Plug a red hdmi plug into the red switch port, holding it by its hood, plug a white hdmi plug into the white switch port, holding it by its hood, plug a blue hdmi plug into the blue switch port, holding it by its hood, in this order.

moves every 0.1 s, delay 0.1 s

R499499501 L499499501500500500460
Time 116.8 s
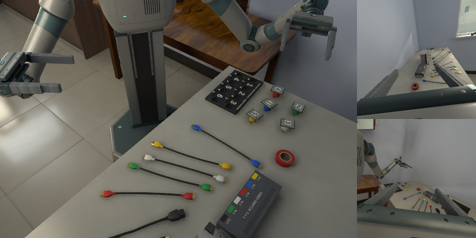C547 R424611398600507504505493400128e346666454 L602619433463520409407499537128e589668538

L501501493501498500460
L504504481502496500460
L507508464503492499460
L509512451504489499460
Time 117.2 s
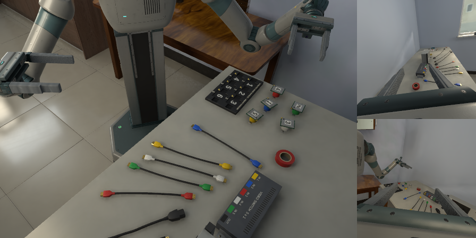C547 R424611398600508504505493400128e346666454 L603620429466521408406498535070e589668537

L511514442505487499483e504498467
L512515437506486499500e503497460
L513515435506485499500e502497455
L513516435506485499500e499497452
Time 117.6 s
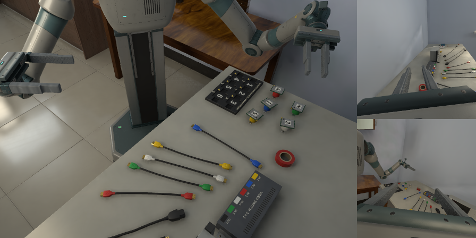C547 R424611398600508504505493400128e346666454 L607625410479527406402498521038e591667527

L512516435506485499500e496497449
L510515435506484499500e492497445
L505515436506484499500e486498441
L498514436507483499500e479498438
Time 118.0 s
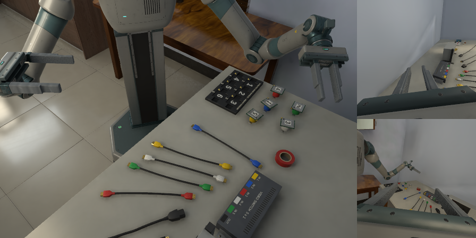C547 R424611398600508504505493400128e346666454 L611631387496534406400498504038e591666511

L488514438507482500500e471499435
L479513441507482501500e463499433
L475511450507483501500
L475507461506486501500
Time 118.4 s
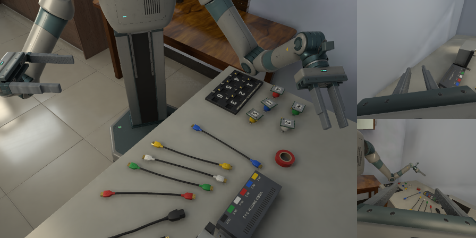C547 R424611398600508504505493400128e346666454 L608637366514542410401498484038e582665490

L477504470504488501500
L478503475503490501500e495488476
R501499502 L478502476503491501500e530471491
L480503478504492501500e557452500
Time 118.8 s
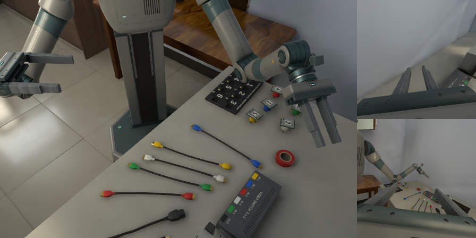C547 R424611397600507504505493400128e346666454 L600639355525547415405498470038e573664476

L481505480504492501500e560441497
L482506481504492501500e549439490
L479507481504491502500e533439479
L473507479505489503500e516441467
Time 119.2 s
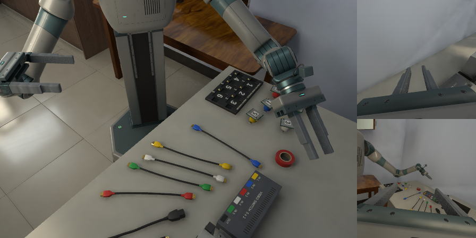C547 R424611398600507504505493400128e346666454 L593640347534550420408499460038e590647474

L466507478505487503500e498446456
L458507479506485504500e479455446
L449507482507482504500e462465442
L441506488507481505500e451468440
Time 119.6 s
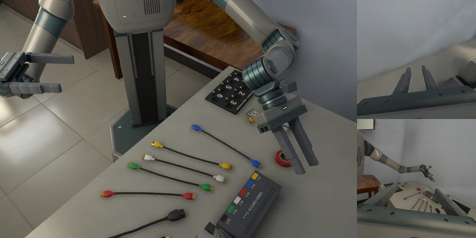C547 R424612398600507504505493400128e346666454 L581644340544556430416498446038e592629461

L436506494507480506500e446465442
L435505500507479506500e444460446
L434505504507479507500e441460451
L434505507507479507500e437461456
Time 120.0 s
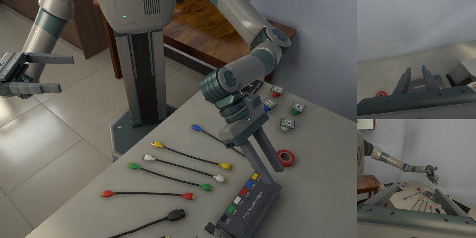C547 R424612397600507504505493400128e346666454 L560647337555564447431498427038e576617442

L434505509506479508500e434462461
L434505512505479508500e432463466
L434505515505478508500e432465474
L434505518504478509500e431468478
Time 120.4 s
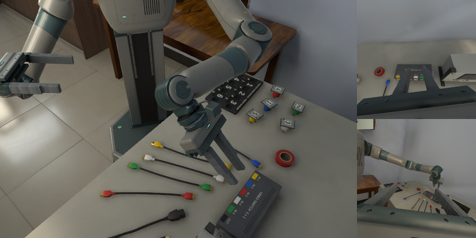C547 R424612397600507504505493400128e346666454 L537649339560572466452499412038e555604428

L434505519504478509500e430470484
L436509520504479509500e431482490
L439515520503479509500
L456528516503483508500
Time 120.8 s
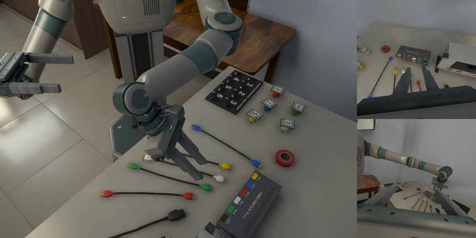C547 R424611397600507504505493400128e346666454 L515652345559579485476499403038e532594421

L480541510502489505500
L499542504501495503500
L507534501
L506521501
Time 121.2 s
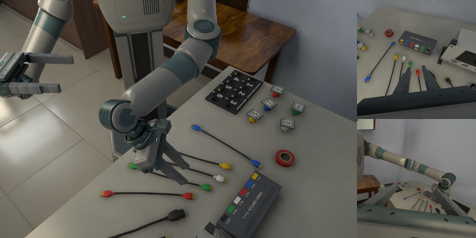C547 R424612397600507504505493400128e346666454 L508664347556583494489501401038e518600421

L504511501
L502505502
hold
L502500501
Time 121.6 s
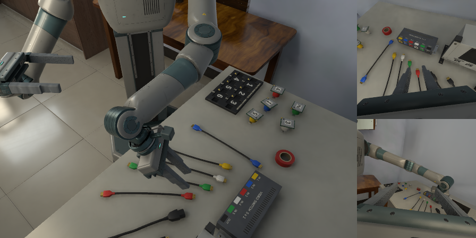C547 R424612398600507504505493400128e346666454 L509669347556583494489500401038e519603422

hold
hold
hold
L500499502
hold
hold
L501499502
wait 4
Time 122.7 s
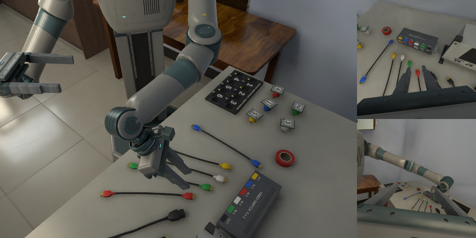C547 R424612398600507504505493400128e346666454 L509669347555583494488500401038e519603422

L501498503
L502497503
hold
hold
L501499502
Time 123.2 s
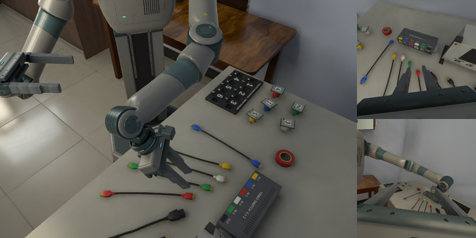C547 R424612398600507504505493400128e346666454 L509669348555583494488500401038e520603422

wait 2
L501507502500500506496
L500515502501500513500
L501525502502500521500
L501532502503500526500
L501536502504500530500
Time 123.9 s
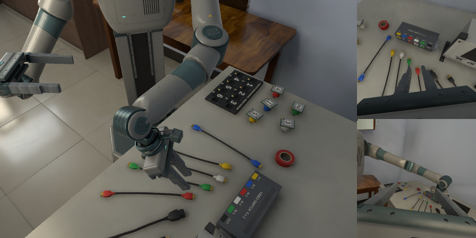C547 R424612398600507504505493400128e346666454 L509673348545589495489500401034e525605422

L500537501504500531500
L500535501503500528500
L501532501502500522500
L502527501501500514500
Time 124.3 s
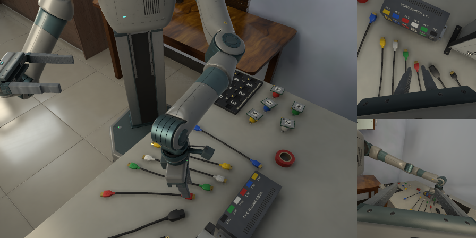C547 R424612398600507504505493400128e346666454 L509686348513599499489500401034e537613425

L503523501500500508500
L503514501
L502507502
hold
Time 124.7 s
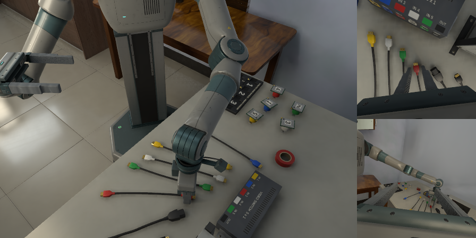C547 R424612397600507504505493400128e346666454 L510694348500600500489500401034e540618427

hold
hold
L501499501500500500466
hold
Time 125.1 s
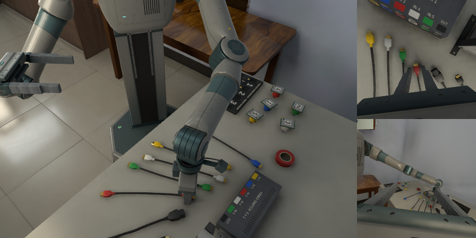C547 R424612398600507504505493400128e346666454 L510695348500600500489500401034e540618427

hold
hold
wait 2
L500486502
L498472502
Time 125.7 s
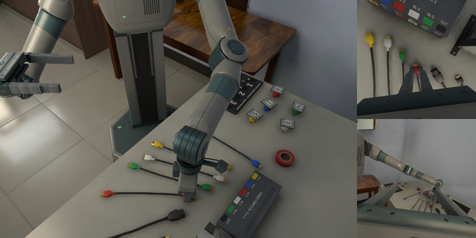C547 R424612398600507504505493400128e346666454 L510695348500600500489500401019e540618427

L496455502500500502500
L494445503501500505500
L492437504501500508500
L491435504502500511500
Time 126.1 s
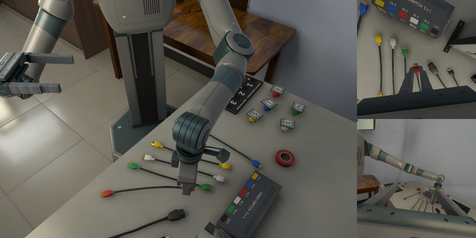C547 R424612398600507504505493400128e346666454 L508680348497600500489499401019e543613426

L491433505502501512500
L494436506502503512500
L510449513502511510500
L527466520502520507500
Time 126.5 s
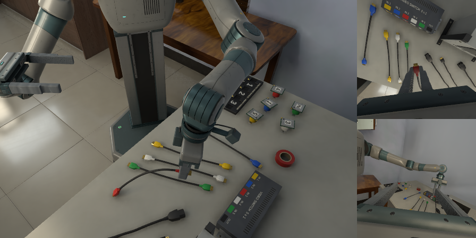C547 R424612397600507504505493400128e346666454 L505659349484599502487499401019e548604426

L542484526502526504500
L548494528501529502500
L550500528500530500500
L550505527500530499500e533499515
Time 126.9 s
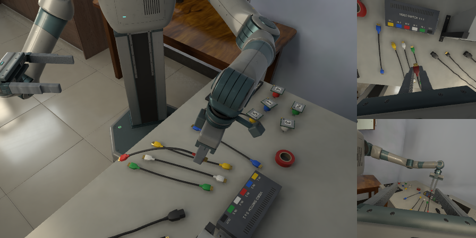C547 R424612398600507504505493400128e346666454 L519653357481598508459499409019e559601429

L546520519498525496500e528503514
L541536511496519494500
L532551500494511492500
L524559492492504491500
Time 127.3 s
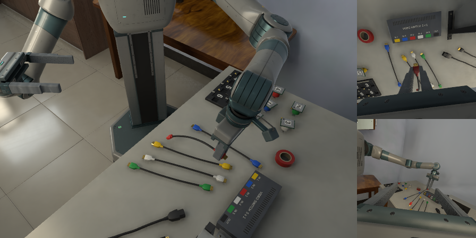C547 R424612398600507504505493400128e346666454 L534661362488599510435500424019e570602434

L517561487492500491500
L514559485492498492500
L512550485494498495500
L511539486496497497500
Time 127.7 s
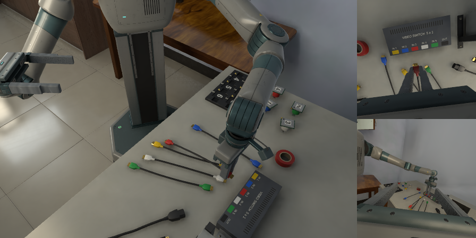C547 R424612397600507504505493400128e346666454 L540681358498600502434500425019e571611436

L509524488
L508513491
L506504495
L504501497
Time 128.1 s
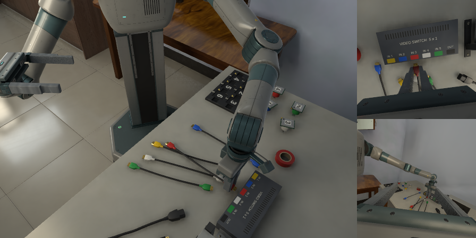C547 R424612397600507504505493400128e346666454 L543690354500600500436500423019e567615436

hold
hold
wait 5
L501498501
L502498500
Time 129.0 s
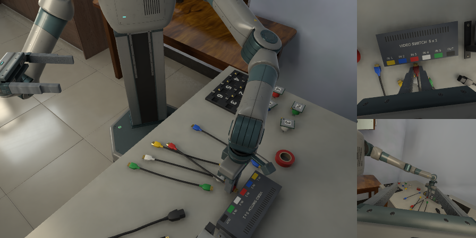C547 R424612398600507504505493400128e346666454 L543690353500600499436500423019e566615435

L503498499500501501500
L504499498
L505499497
L506499497500500500500
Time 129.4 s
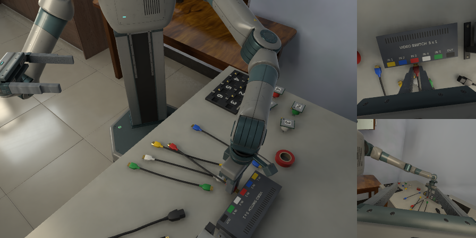C547 R424612398600507504505493400128e346666454 L544690352499600500435499424019e566615435

L506499498
L505499498
hold
hold
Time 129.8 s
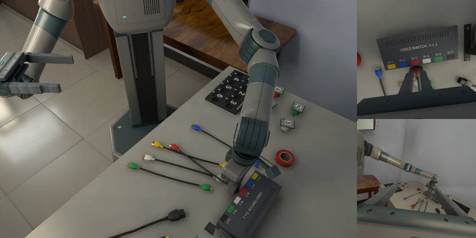C547 R424611398600507504505493400128e346666454 L546690351499600500435500424019e565614434

hold
L504499498
L506499497
L507499496
L508500495
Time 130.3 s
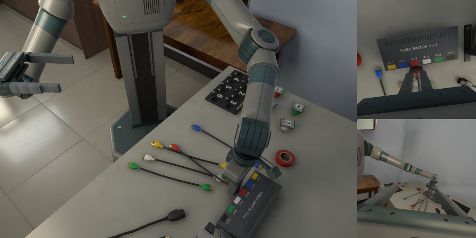C547 R424611398600507504505493400128e346666454 L546690351499600501435500424019e564614434

hold
L508500495
L508500495
L509500494
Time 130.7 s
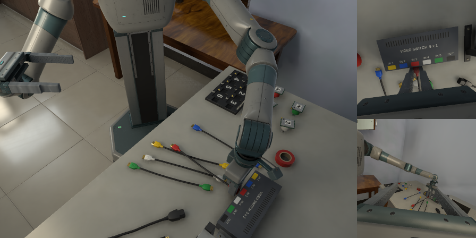C547 R424611398600507504505493400128e346666454 L546690351498600501435500424019e562614433

hold
hold
hold
hold
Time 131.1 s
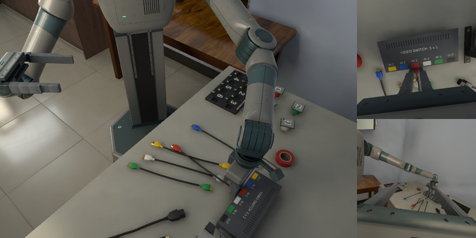C547 R424611398600507504505493400128e346666454 L547690350498600501435500424019e562613433

L505499498
L503499499
L501499501
L500499502
hold
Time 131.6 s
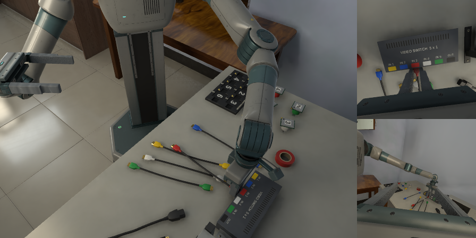C547 R424612397600507504505493400128e346666454 L547690350499600501435500424019e563613433

hold
hold
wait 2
L499498503
L498498503
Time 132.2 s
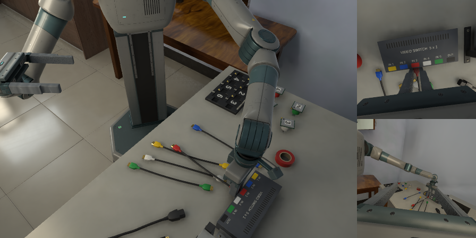C547 R424612397600507504505493400128e346666454 L547690350500600500435500424019e564614434

hold
hold
L498498503500500500510
L498498503501500500506
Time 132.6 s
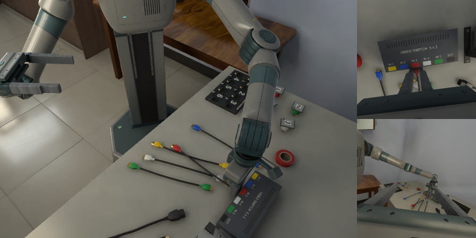C547 R424612397600507504505493400128e346666454 L547690350500600499435499424019e564614434

hold
hold
L501500501
hold
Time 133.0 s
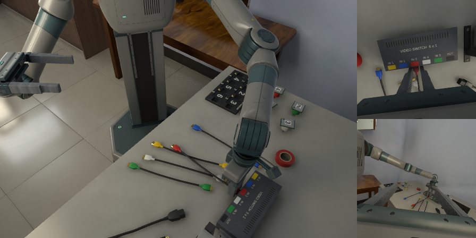C547 R424612398600507504505493400128e346666454 L546690351500600500435500424025e564614433

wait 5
L501499501
hold
L501499501
hold
hold
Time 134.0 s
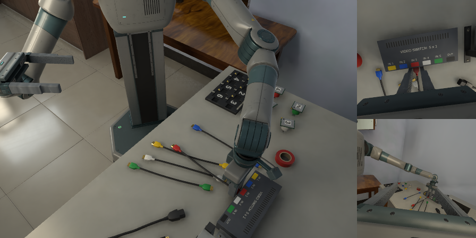C547 R424612397600507504505493400128e346666454 L546690350500600500435500424025e563614433

L497487504499501500500
L494476507499502500500
L489472510499508500500
L484476512500515500500
L479481513501523500500
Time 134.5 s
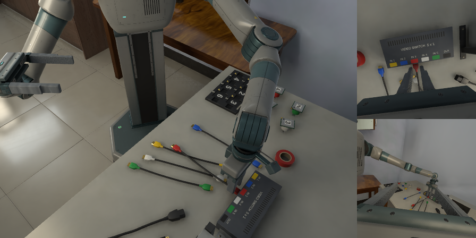C547 R424612398600507504505493400128e346666454 L544685352500600499433500426025e567612434

L476483513501527500500
L474485514501530500500
L474485514500531500500
L474486514500531501500
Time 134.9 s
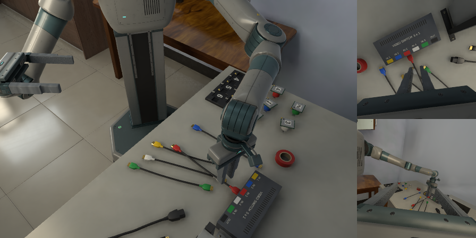C547 R424612397600507504505493400128e346666454 L537679356500600500414500448025e568609435

L474486514500531501500
L474488515501531500500
L473489515500531500500
L473490515500531500500
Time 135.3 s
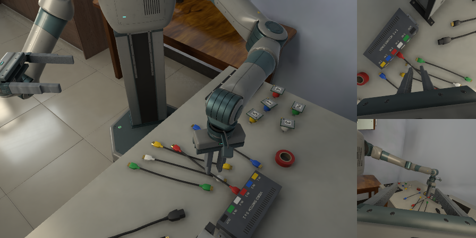C547 R424612398600507504505493400128e346666454 L528674360500600500402500483025e569607434

L473491514500531500500
L474492514501531500500
L473494514501531500500
L473495514500531500500
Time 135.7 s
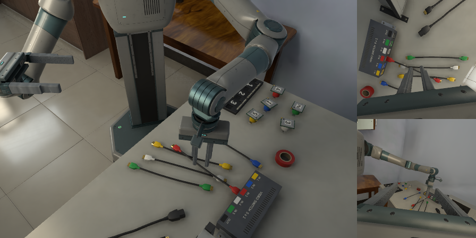C547 R424612398600507504505493400128e346666454 L518672364500600500402500519025e567606433

L473496514500531501500
L474498514500531501500
L474499515500531500500
L474501515500531500500
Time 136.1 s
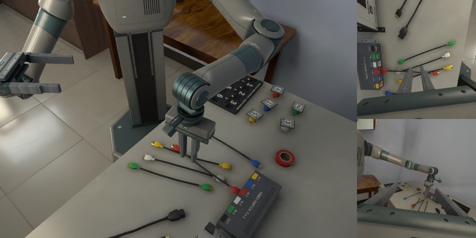C547 R424612398600507504505493400128e346666454 L509670368500600500415500553025e565605432

L473502514500531500500
L473504514501531500500
L473505514500531500500
L473506514500531500500
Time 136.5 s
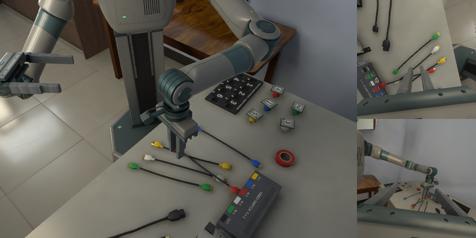C547 R424612398600507504505493400128e346666454 L500671373500600500440500580025e561605430

L474507514500531500500
L474508514500531500500
L474509514500531500500
L474510514500531500500
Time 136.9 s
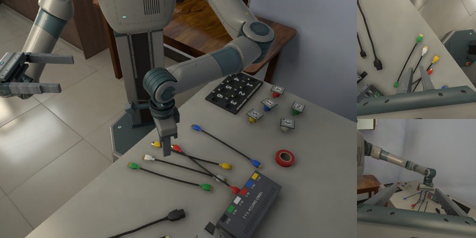C547 R424612398600507504505493400128e346666454 L490674377500600500474500596025e557606429

L474510514500531500500
L474514514500530500500
L477517512500527501500
L484519509500518501500
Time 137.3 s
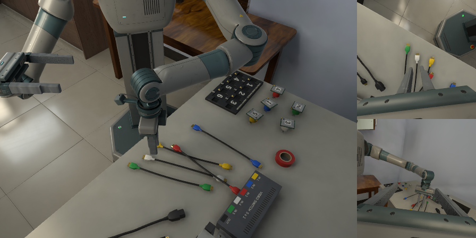C547 R424612398600507504505493400128e346666454 L481678381500600500510500600025e552607427

L492518505500510500500
L498514503
L500509502500501500500
hold
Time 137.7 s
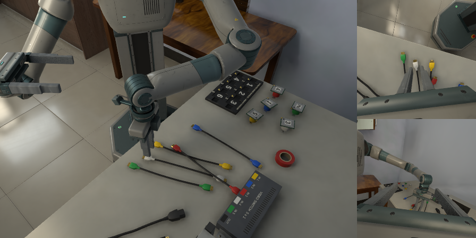C547 R424612397600507504505493400128e346666454 L477684383500600500526500596025e549611427

L500501501
hold
hold
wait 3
L501510500500500500509
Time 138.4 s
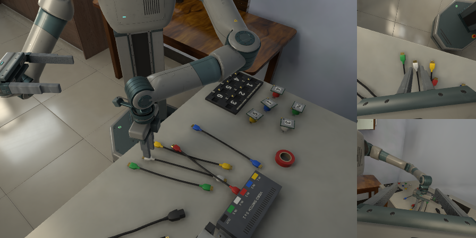C547 R424612398600507504505493400128e346666454 L477686383500600500526500596025e549611427

L501521499500499501500
L500527499
L498525500
L498515501
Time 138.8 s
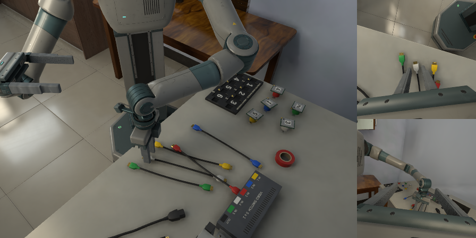C547 R424612397600507504505493400128e346666454 L477692383499600500526500597034e548614428

hold
L500501501
hold
hold
L501500501500500500466
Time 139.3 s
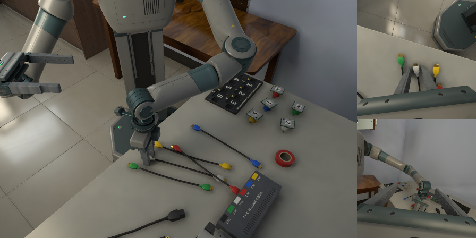C547 R424611398600507504505493400128e346666454 L476695383499600500526500597034e547617428

hold
hold
hold
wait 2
L490493504
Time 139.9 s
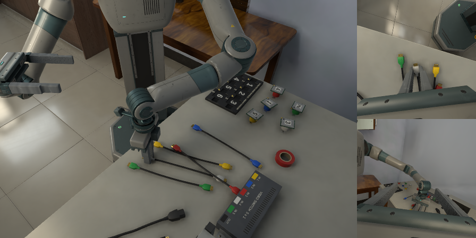C547 R424612398600507504505493400128e346666454 L476695383500600501526500597019e547617428

L479485507
L470472509499500499500
L471461510499500498500
L483451507498500495500e481474490
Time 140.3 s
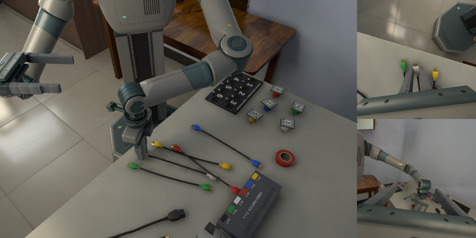C547 R424612397600507504505493400128e346666454 L469690385500600500526500597019e543615427

L499443503498500492500e488467491
L511438499498500490500
L516434498497500489500
L518432498497500488500e492445493
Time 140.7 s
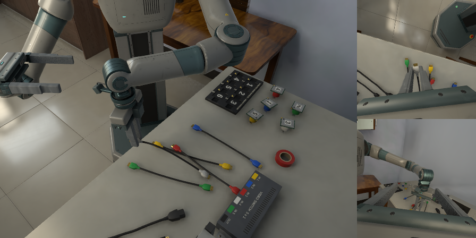C547 R424612398600507504505493400128e346666454 L468671385509600497526501597019e539604424

Re501499501 L518433498497499488500e492429495
L520440496498493489500e493429499
L523452494499485492500e492439501
L523470492499477495500e495458503
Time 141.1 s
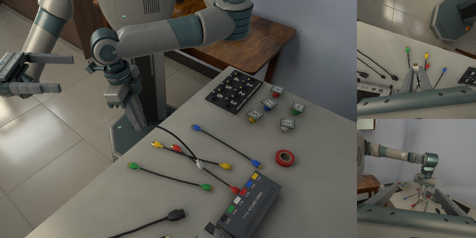C547 R424612398600507504505493400128e347666454 L474650384522598495522501598019e537583422

L522485491500472498500e497477502
L521495491500469499500
L520498491500469500500
L520499491499469500500
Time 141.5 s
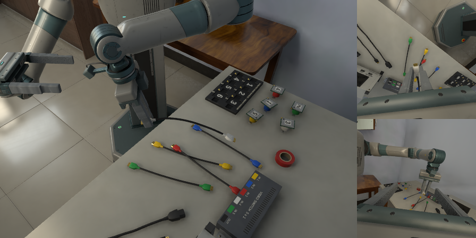C547 R424611397600507504505493400128e346666454 L481644380525597503489500599019e537572423

L520499491499469500500
L521499491499469500500
L521500491500469500500
L520500491500469500500
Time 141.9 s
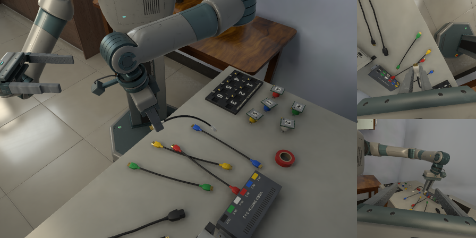C547 R424612398600507504505493400128e346666454 L488644377522597511454500589019e538573423

L520500491500469500500
L520499491499469500500
L520499491499469500500
L520499491500468500500
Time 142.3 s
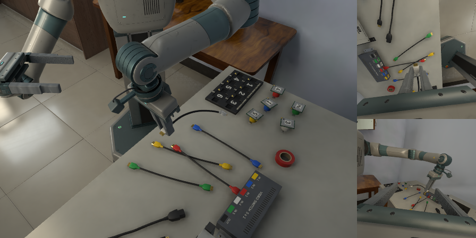C547 R424612397600507504505493400128e346666454 L495645373517597518425500566019e541575423

L520499491500468500500
L520499491500469500500
L520499491500469500500
L520499491500469501500
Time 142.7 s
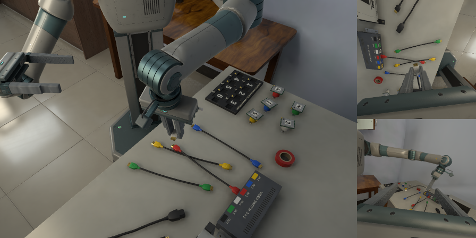C547 R424612397600507504505493400128e346666454 L501645369509597524406500534019e544576424

L520499492500469501500
L520500492499469500500
L520500492500469500500
L520499491500468500500
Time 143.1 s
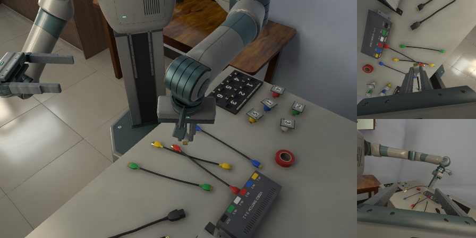C547 R424612397600507504505493400128e346666454 L508645366499597525400500498019e548577424

L520499491500469500500
L520499491500469500500
L520499491500469501500
L520499491500468501500
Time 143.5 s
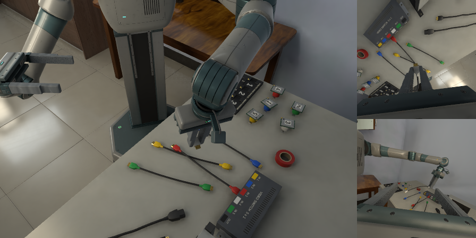C547 R424612397600507504505493400128e346666454 L515645363490597523408500462019e553578426

L521502491499469500500
L522513489497471498500
L524528487495475496500
L523545485493483495500
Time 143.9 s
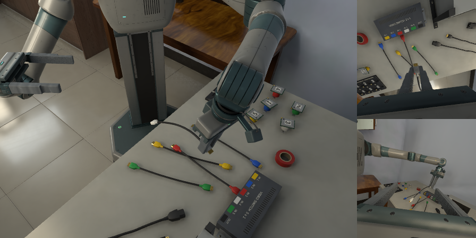C547 R424611398600507504505493400128e346666454 L522647359484597517427500432019e559579428

L521557485492491493500
L519563485491496491500
L517565486491499490500
L517563486491500491500
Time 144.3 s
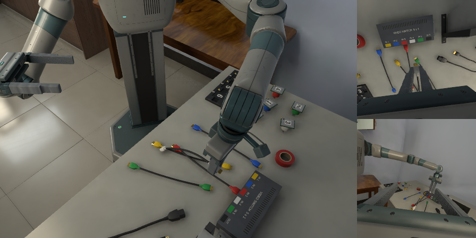C547 R424612397600507504505493400128e346666454 L529666353491599507436499423019e562587429

L517559486492500493500
L517549487494500495500
L516538489
L513523491
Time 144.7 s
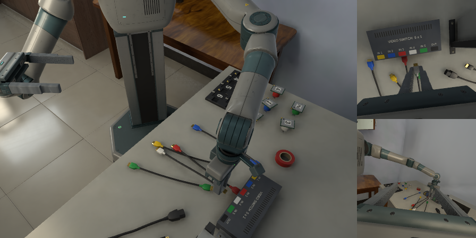C547 R424612397600507504505493400128e346666454 L534686348499600500436499423019e559597428

L510511494
L507503496
hold
L502499500
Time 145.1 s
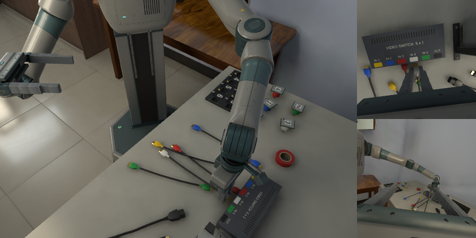C547 R424612398600507504505493400128e346666454 L538691346499600499436499423019e556602428

hold
hold
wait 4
L502498502501500500500
L503498502
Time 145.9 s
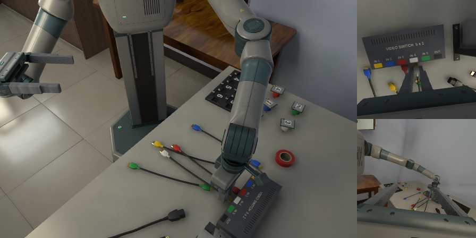C547 R424612398600507504505493400128e346666454 L538691346499600498436498423019e556602428

L504498501501501499500
L504498500
L505498499
L505499499
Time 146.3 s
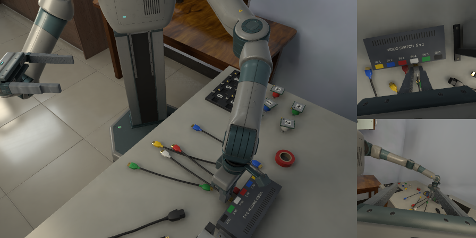C547 R424612398600507504505493400128e346666454 L539690345500600500435500424019e554602427

L505499499
L504499498
L504498498
hold
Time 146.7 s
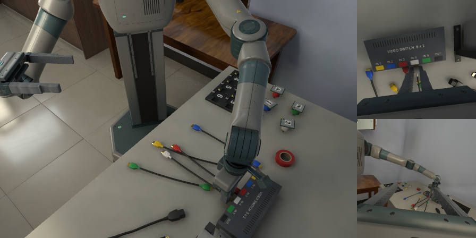C547 R424611398600507504505493400128e346666454 L539690345500600500435500424019e552602427

hold
hold
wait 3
L502498500
L500498502
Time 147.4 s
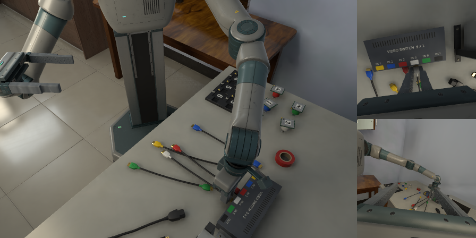C547 R424611398600507504505493400128e346666454 L539690345500600501435500424019e551603426

L499498503
L499498504
hold
L501498502
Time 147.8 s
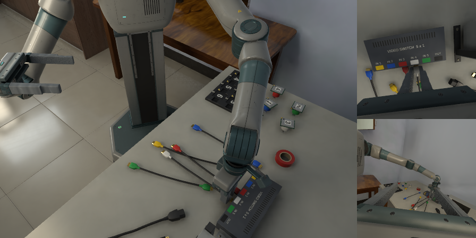C547 R424612397600507504505493400128e346666454 L539691345500600500435500424019e554602427

L502498501
L503499499
R501499501 L504499499
L504498499
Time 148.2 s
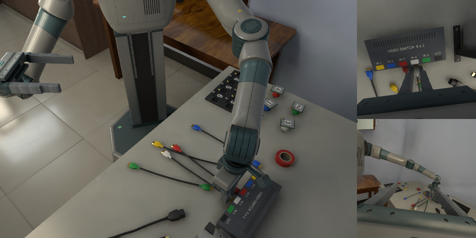C547 R424612398600507504505493400128e346666454 L539690345500600500435500424019e553602427

L504498499
hold
hold
hold
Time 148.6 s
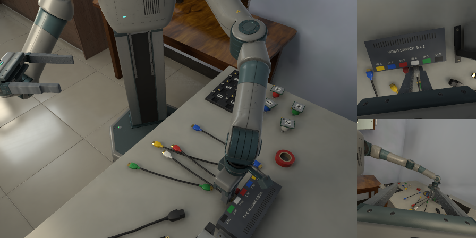C547 R424612398600507504505493400128e346666454 L540690345500600500435500424019e552602427

L504499499
L506499497
L507499496
L507499496
L507499495
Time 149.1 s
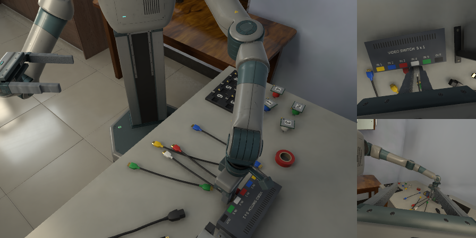C547 R424611398600507504505493400128e346666454 L540690344499600501435500424019e551603426

L508499495
L508499495
L509500494
hold
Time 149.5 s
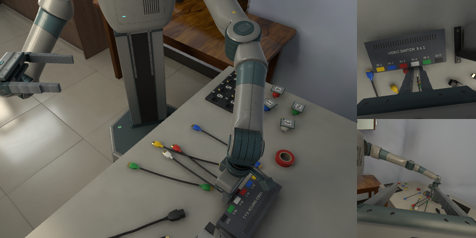C547 R424611398600507504505493400128e346666454 L540690344499600501435500424019e549604426

hold
hold
hold
R501499501 L504499498
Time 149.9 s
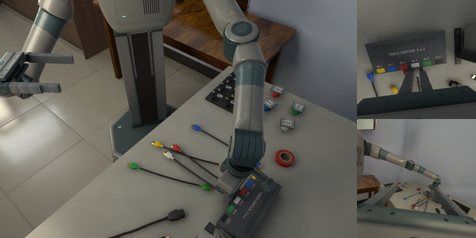C547 R424611398600507504505493400128e346666454 L541690344499600501435501424019e547604425

L503498500
L501498501
L499498503
L499498503499500500500
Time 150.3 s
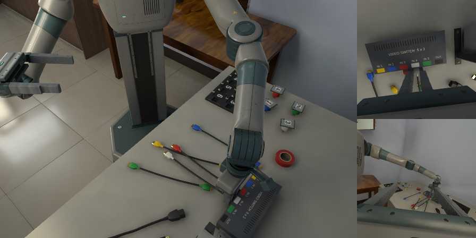C547 R424612397600507504505493400128e346666454 L541691344500600500435500424019e549603426

hold
hold
R500499502 L499498503500500500510
L499498503500500500506
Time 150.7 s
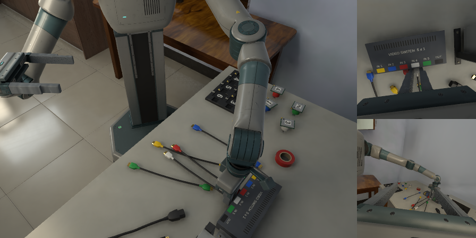C547 R424612397600507504505493400128e346666454 L541691344500600500435500424019e552603426

hold
hold
hold
hold
L499488505
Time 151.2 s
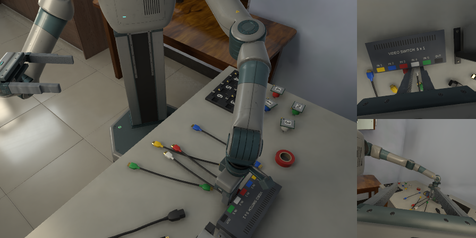C547 R424612398600507504505493400128e346666454 L541690344500600500435500424025e552602426

L498477508
L504471516
L513474524500501500500
L525479533500502500500
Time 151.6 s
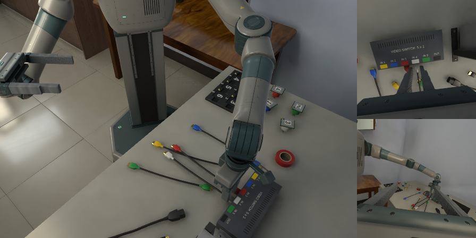C547 R424612397600507504505493400128e346666454 L540685346501600500435500424025e557598428

L534483540
L540487545501503501500
L542492547501503501500
L543495548501503501500
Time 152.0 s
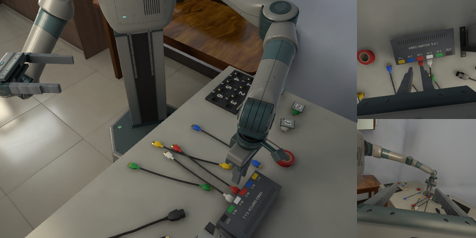C547 R424612397600507504505493400128e346666454 L550679357501600499433500425025e576592437

L542498548501503501500
L538506543
L531514536501502500500
L520519523
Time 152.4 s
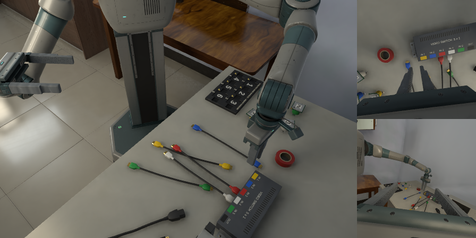C547 R424611398600507504505493400128e346666454 L564678373500600499431500428025e594590450

L509519512501501500500
L503514504
L500508502
L500504501
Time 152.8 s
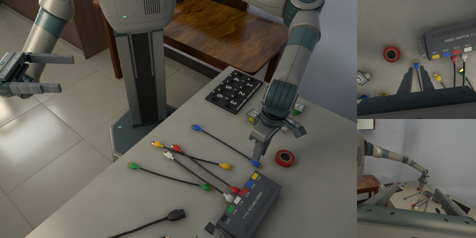C547 R424612397600507504505493400128e346666454 L569684379500600500430500429025e598593455

hold
hold
hold
hold
hold
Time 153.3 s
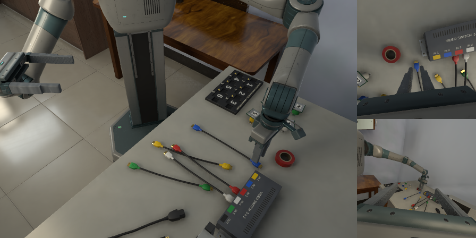C547 R424612397600507504505493400128e346666454 L569686379500600500430500429025e598594454

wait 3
L499499501
hold
hold
L499510502500500500509
L498521502
L499527502
L501524500
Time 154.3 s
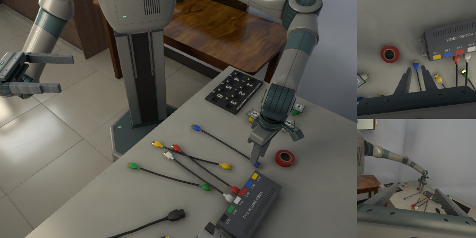C547 R424611398600507504505493400128e346666454 L568689379500600501430500429034e597596454

L502515500
L502507500
hold
hold
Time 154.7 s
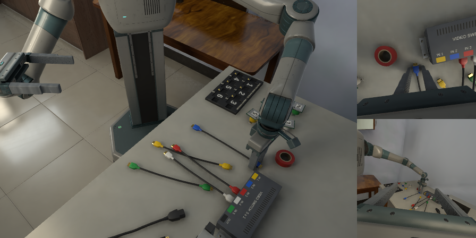C547 R424612397600507504505493400128e346666454 L568695378500600501430501429034e596599453

hold
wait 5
L500500501500500500466
hold
hold
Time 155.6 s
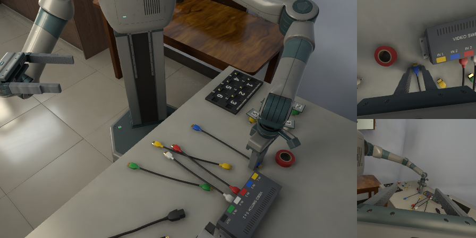C547 R424612397600507504505493400128e346666454 L568695378500600500430500429020e596599453

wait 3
L500487502
L499473503
L497455504501500502500
L495443506503500504500
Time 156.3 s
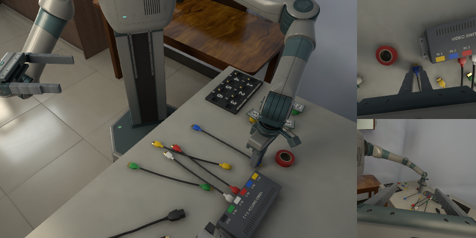C547 R424612397600507504505493400128e346666454 L568692379500600500430500429019e597598454

L494436508506500506500
L492433509508500507500
L490433509509500508500
L485436507509500509500e491474490
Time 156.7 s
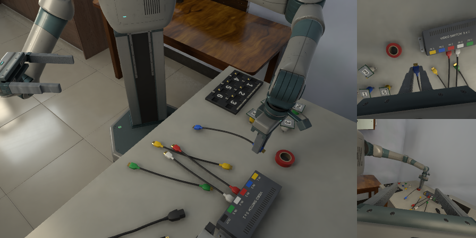C547 R424611398600507504505493400128e346666454 L566672381495600505430500429019e599589455

L471451498508500507500e481478483
L456468488505499505500
L444488480502498502500
L443502475500497500500
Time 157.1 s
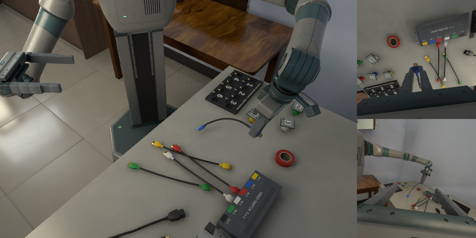C547 R424612398600508504505493400128e346666454 L558655380486598514430500428019e595581451

L455522474497497497500
L472540476494498494500
L492555479492498492500
L506561482491499491500
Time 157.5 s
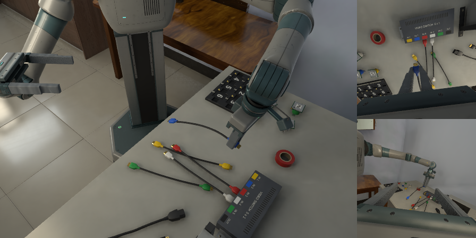C547 R424612397600507504505493400128e346666454 L542660371488599512433501426019e583583441

L513562484491499492500
L515558485492498493500
L514548486494498495500
L513537487
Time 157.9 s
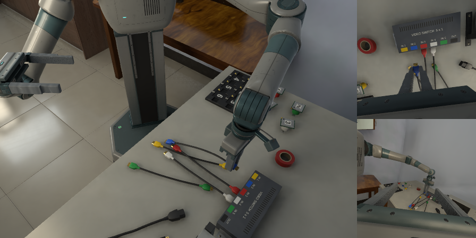C547 R424612397600507504505493400128e346666454 L544680365498600503434501425019e579593438

L512522489498499499500
L510511492
L507503495
hold
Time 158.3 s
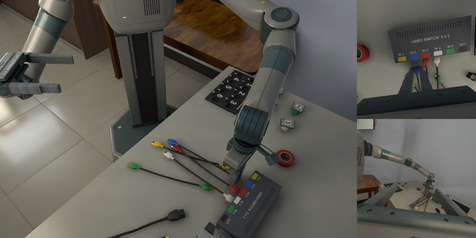C547 R424612397600507504505493400128e346666454 L548690361500600500435500424019e576599437

L503499500
hold
hold
hold
hold
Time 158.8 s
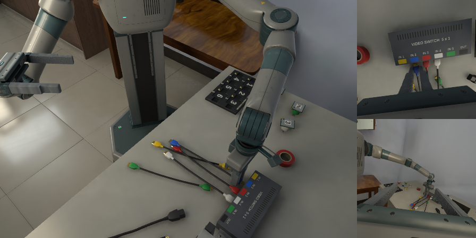C547 R424612397600507504505493400128e346666454 L549691360500600500435500424019e576599437

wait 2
L501498500
L501498500500499500500
L502498499
L503498498
L505499497
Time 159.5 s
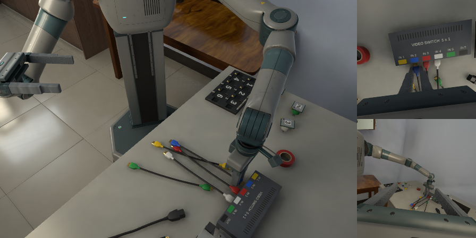C547 R424612397600507504505493400128e346666454 L549691359500600500436500424019e576599437

L505499497
L505499498
L505498498
hold
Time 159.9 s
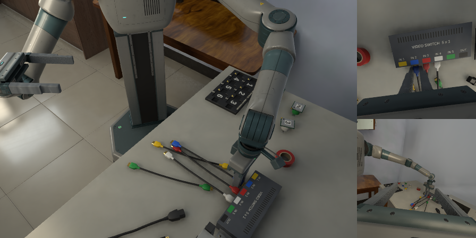C547 R424612397600507504505493400128e346666454 L550691358500600501436500423019e575599436

hold
hold
hold
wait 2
L502498500
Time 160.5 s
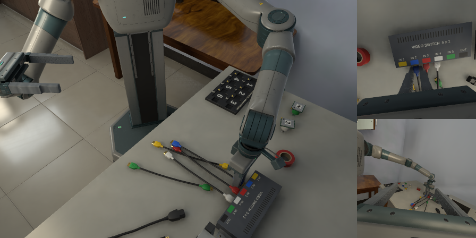C547 R424612398600507504505493400128e346666454 L550691358499600501435500424019e574600436

L500498502
L499498503
L499498504
L500497503
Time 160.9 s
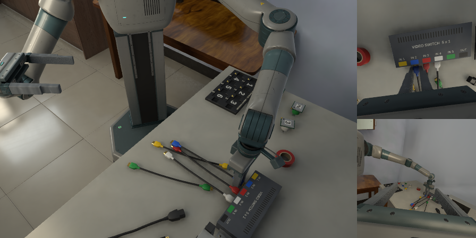C547 R424612397600507504505493400128e346666454 L550691359500600500436500423019e575599436

L501498502
L502499500
L503499499
L503499498
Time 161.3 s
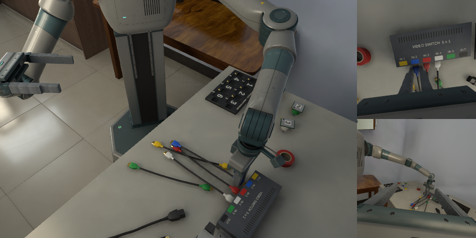C547 R424612398600507504505493400128e346666454 L551690359500600500436500423019e576599437

L504498498
hold
hold
hold
L504499498
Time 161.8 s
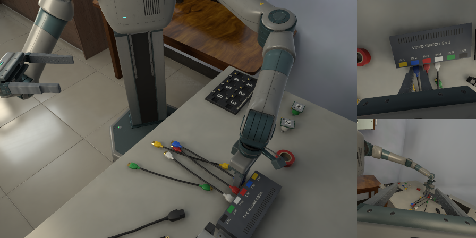C547 R424612398600507504505493400128e346666454 L551690358500600501436500423019e575599436

L506499497
L507499496
L508499495
L508499495499500499500
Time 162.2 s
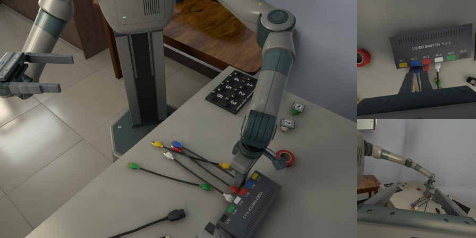C547 R424611398600507504505493400128e346666454 L551690358499600501436501424019e574600436

hold
L508499495
L509499494
hold
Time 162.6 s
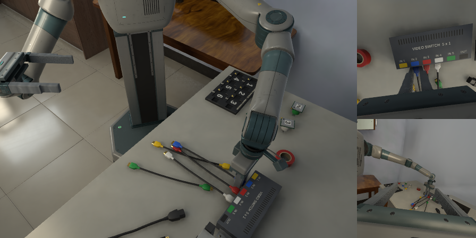C547 R424611398600507504505493400128e346666454 L551690358499600502435501424019e573600436

R501499501
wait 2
L507499495
L506499497
L504499498
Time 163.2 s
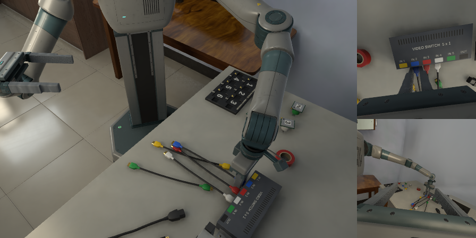C547 R424611398600507504505493400128e346666454 L551690358499600502435501424019e573600435

L503499500
L502498500
R501499501
hold
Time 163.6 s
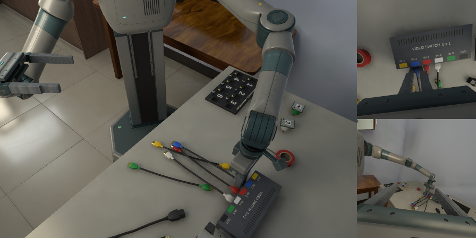C547 R424612397600507504505493400128e346666454 L551690358500600501436501424019e574600436

hold
L503498499
R501499502 L504499498
L505499497
L507499496
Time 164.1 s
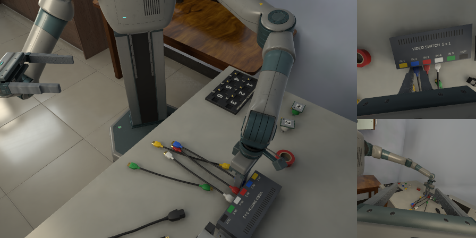C547 R424611398600507504505493400128e346666454 L551690358500600501435501424019e574600436

L508499495
hold
L509499494
L510499493
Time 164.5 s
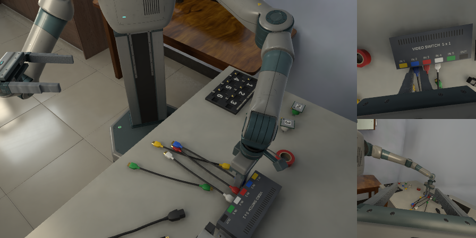C547 R424611398600507504505493400128e346666454 L551690358499600502435501424019e573600435

hold
hold
hold
hold
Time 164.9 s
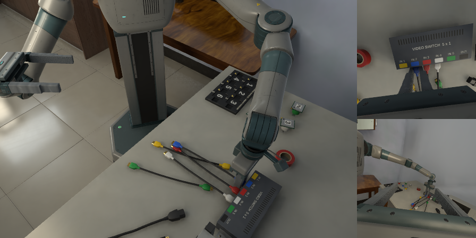C547 R424611398600507504505493400128e346666454 L551690358499600503435501424019e572601435

L508499495
L506499497
L504499498
R501499501 L502498500
hold
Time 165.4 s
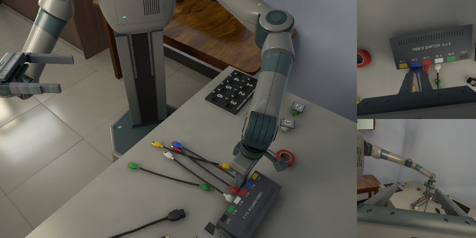C547 R424612397600507504505493400128e346666453 L552690358500600502436501424019e573600435

hold
hold
L502498500
L503499499
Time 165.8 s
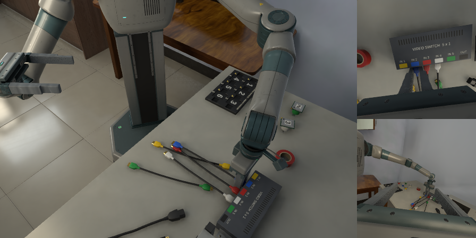C547 R424612397600507504505493400128e346666454 L552691358500600501436501424019e574600436

R501499502 L505499498
L506499497
L507499495
L509499494
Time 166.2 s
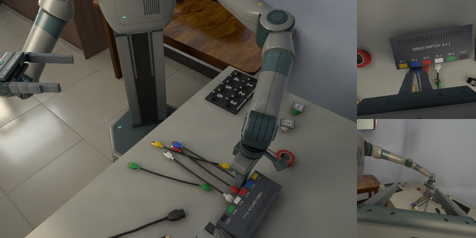C547 R424611398600507504505493400128e346666454 L552691358500600502435501424019e574600436

L510499493
L510499493
R501500500
hold
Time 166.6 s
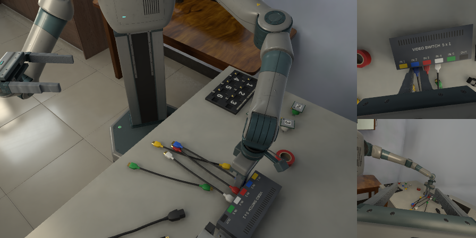C547 R424611398600507504505493400128e346666454 L552690358499600503435501424019e572601435

hold
R502499500
L506499497
L503498499
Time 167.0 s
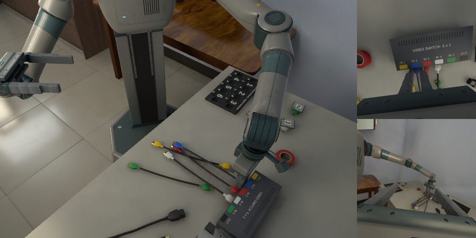C547 R424612398600507504505493400128e346666454 L552691357499600503436501423019e572601435

L501498501
L499498502
L499498503
hold
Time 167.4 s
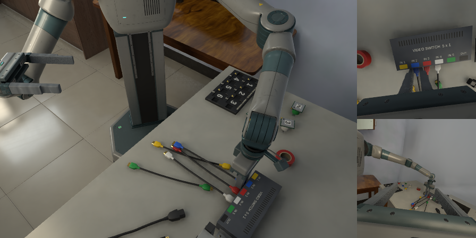C547 R424612397600507504505493400128e346666454 L552691357500600501436501423019e574600436

R500499502
hold
hold
L499498503500500500510
L499498503500500500506
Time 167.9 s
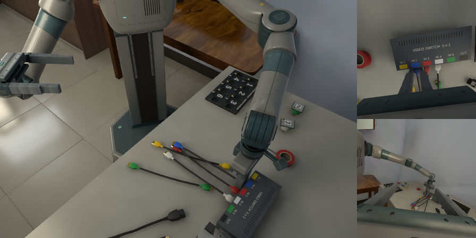C547 R424612397600507504505493400128e346666454 L552691357500600500436500424019e575600436

hold
R501499501
L500496501
L498490503
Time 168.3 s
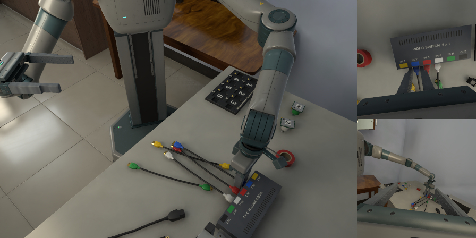C547 R424612398600507504505493400128e346666454 L552690358501600500436500424025e575599436

L497482504
L496477506
L496480506
L497487504
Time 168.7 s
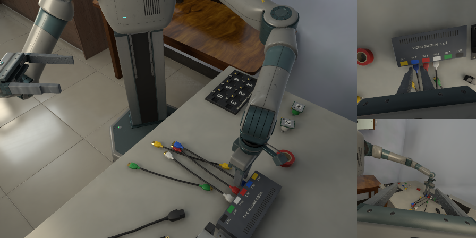C547 R424612397600507504505493400128e346666454 L551686358501600500436500424025e576597437

L499494502
hold
hold
hold
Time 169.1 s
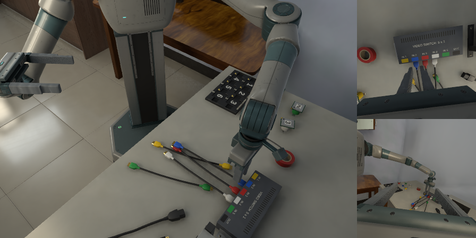C547 R424612397600507504505493400128e346666454 L550683359501600500436500424025e577595437

L496487505500500500540
L491475509500500500540
Re501499498 L486461513500500500540e506475503
L484455517500500500525
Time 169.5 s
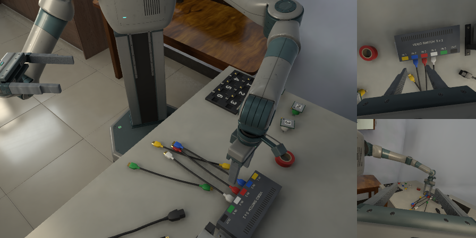C547 R424612397600507504505493400128e346666454 L548678360501600500436500424076e578593437

L483454517
L484457516
L487464513
L491472510
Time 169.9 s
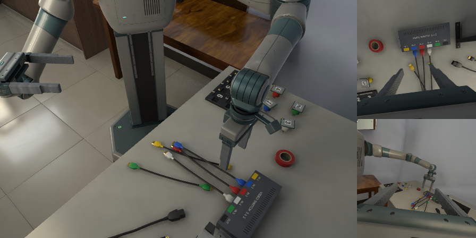C547 R424612398600507504505493400128e346666454 L542663365501600500436500424090e581583439

L494483507
hold
hold
hold
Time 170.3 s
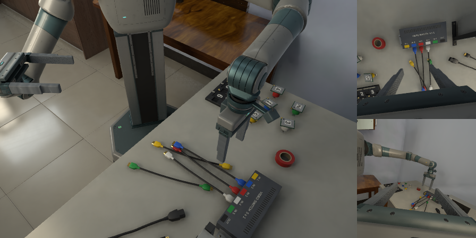C547 R424612397600507504505493400128e346666454 L540658367501600500436500423090e582579440

hold
hold
hold
hold
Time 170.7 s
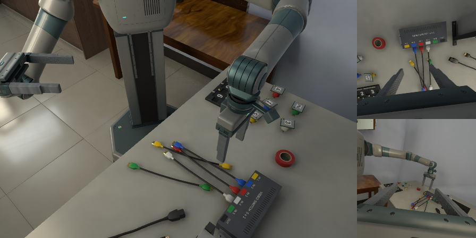C547 R424612397600507504505493400128e346666454 L540658367500600500436500423090e581579440

hold
hold
hold
hold
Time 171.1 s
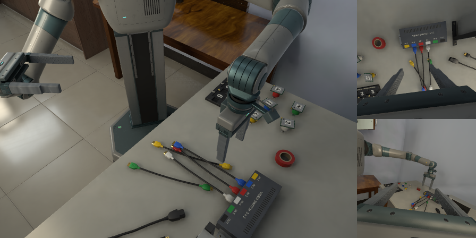C547 R424612397600507504505493400128e346666454 L540658367500600500436501423090e581579440

done
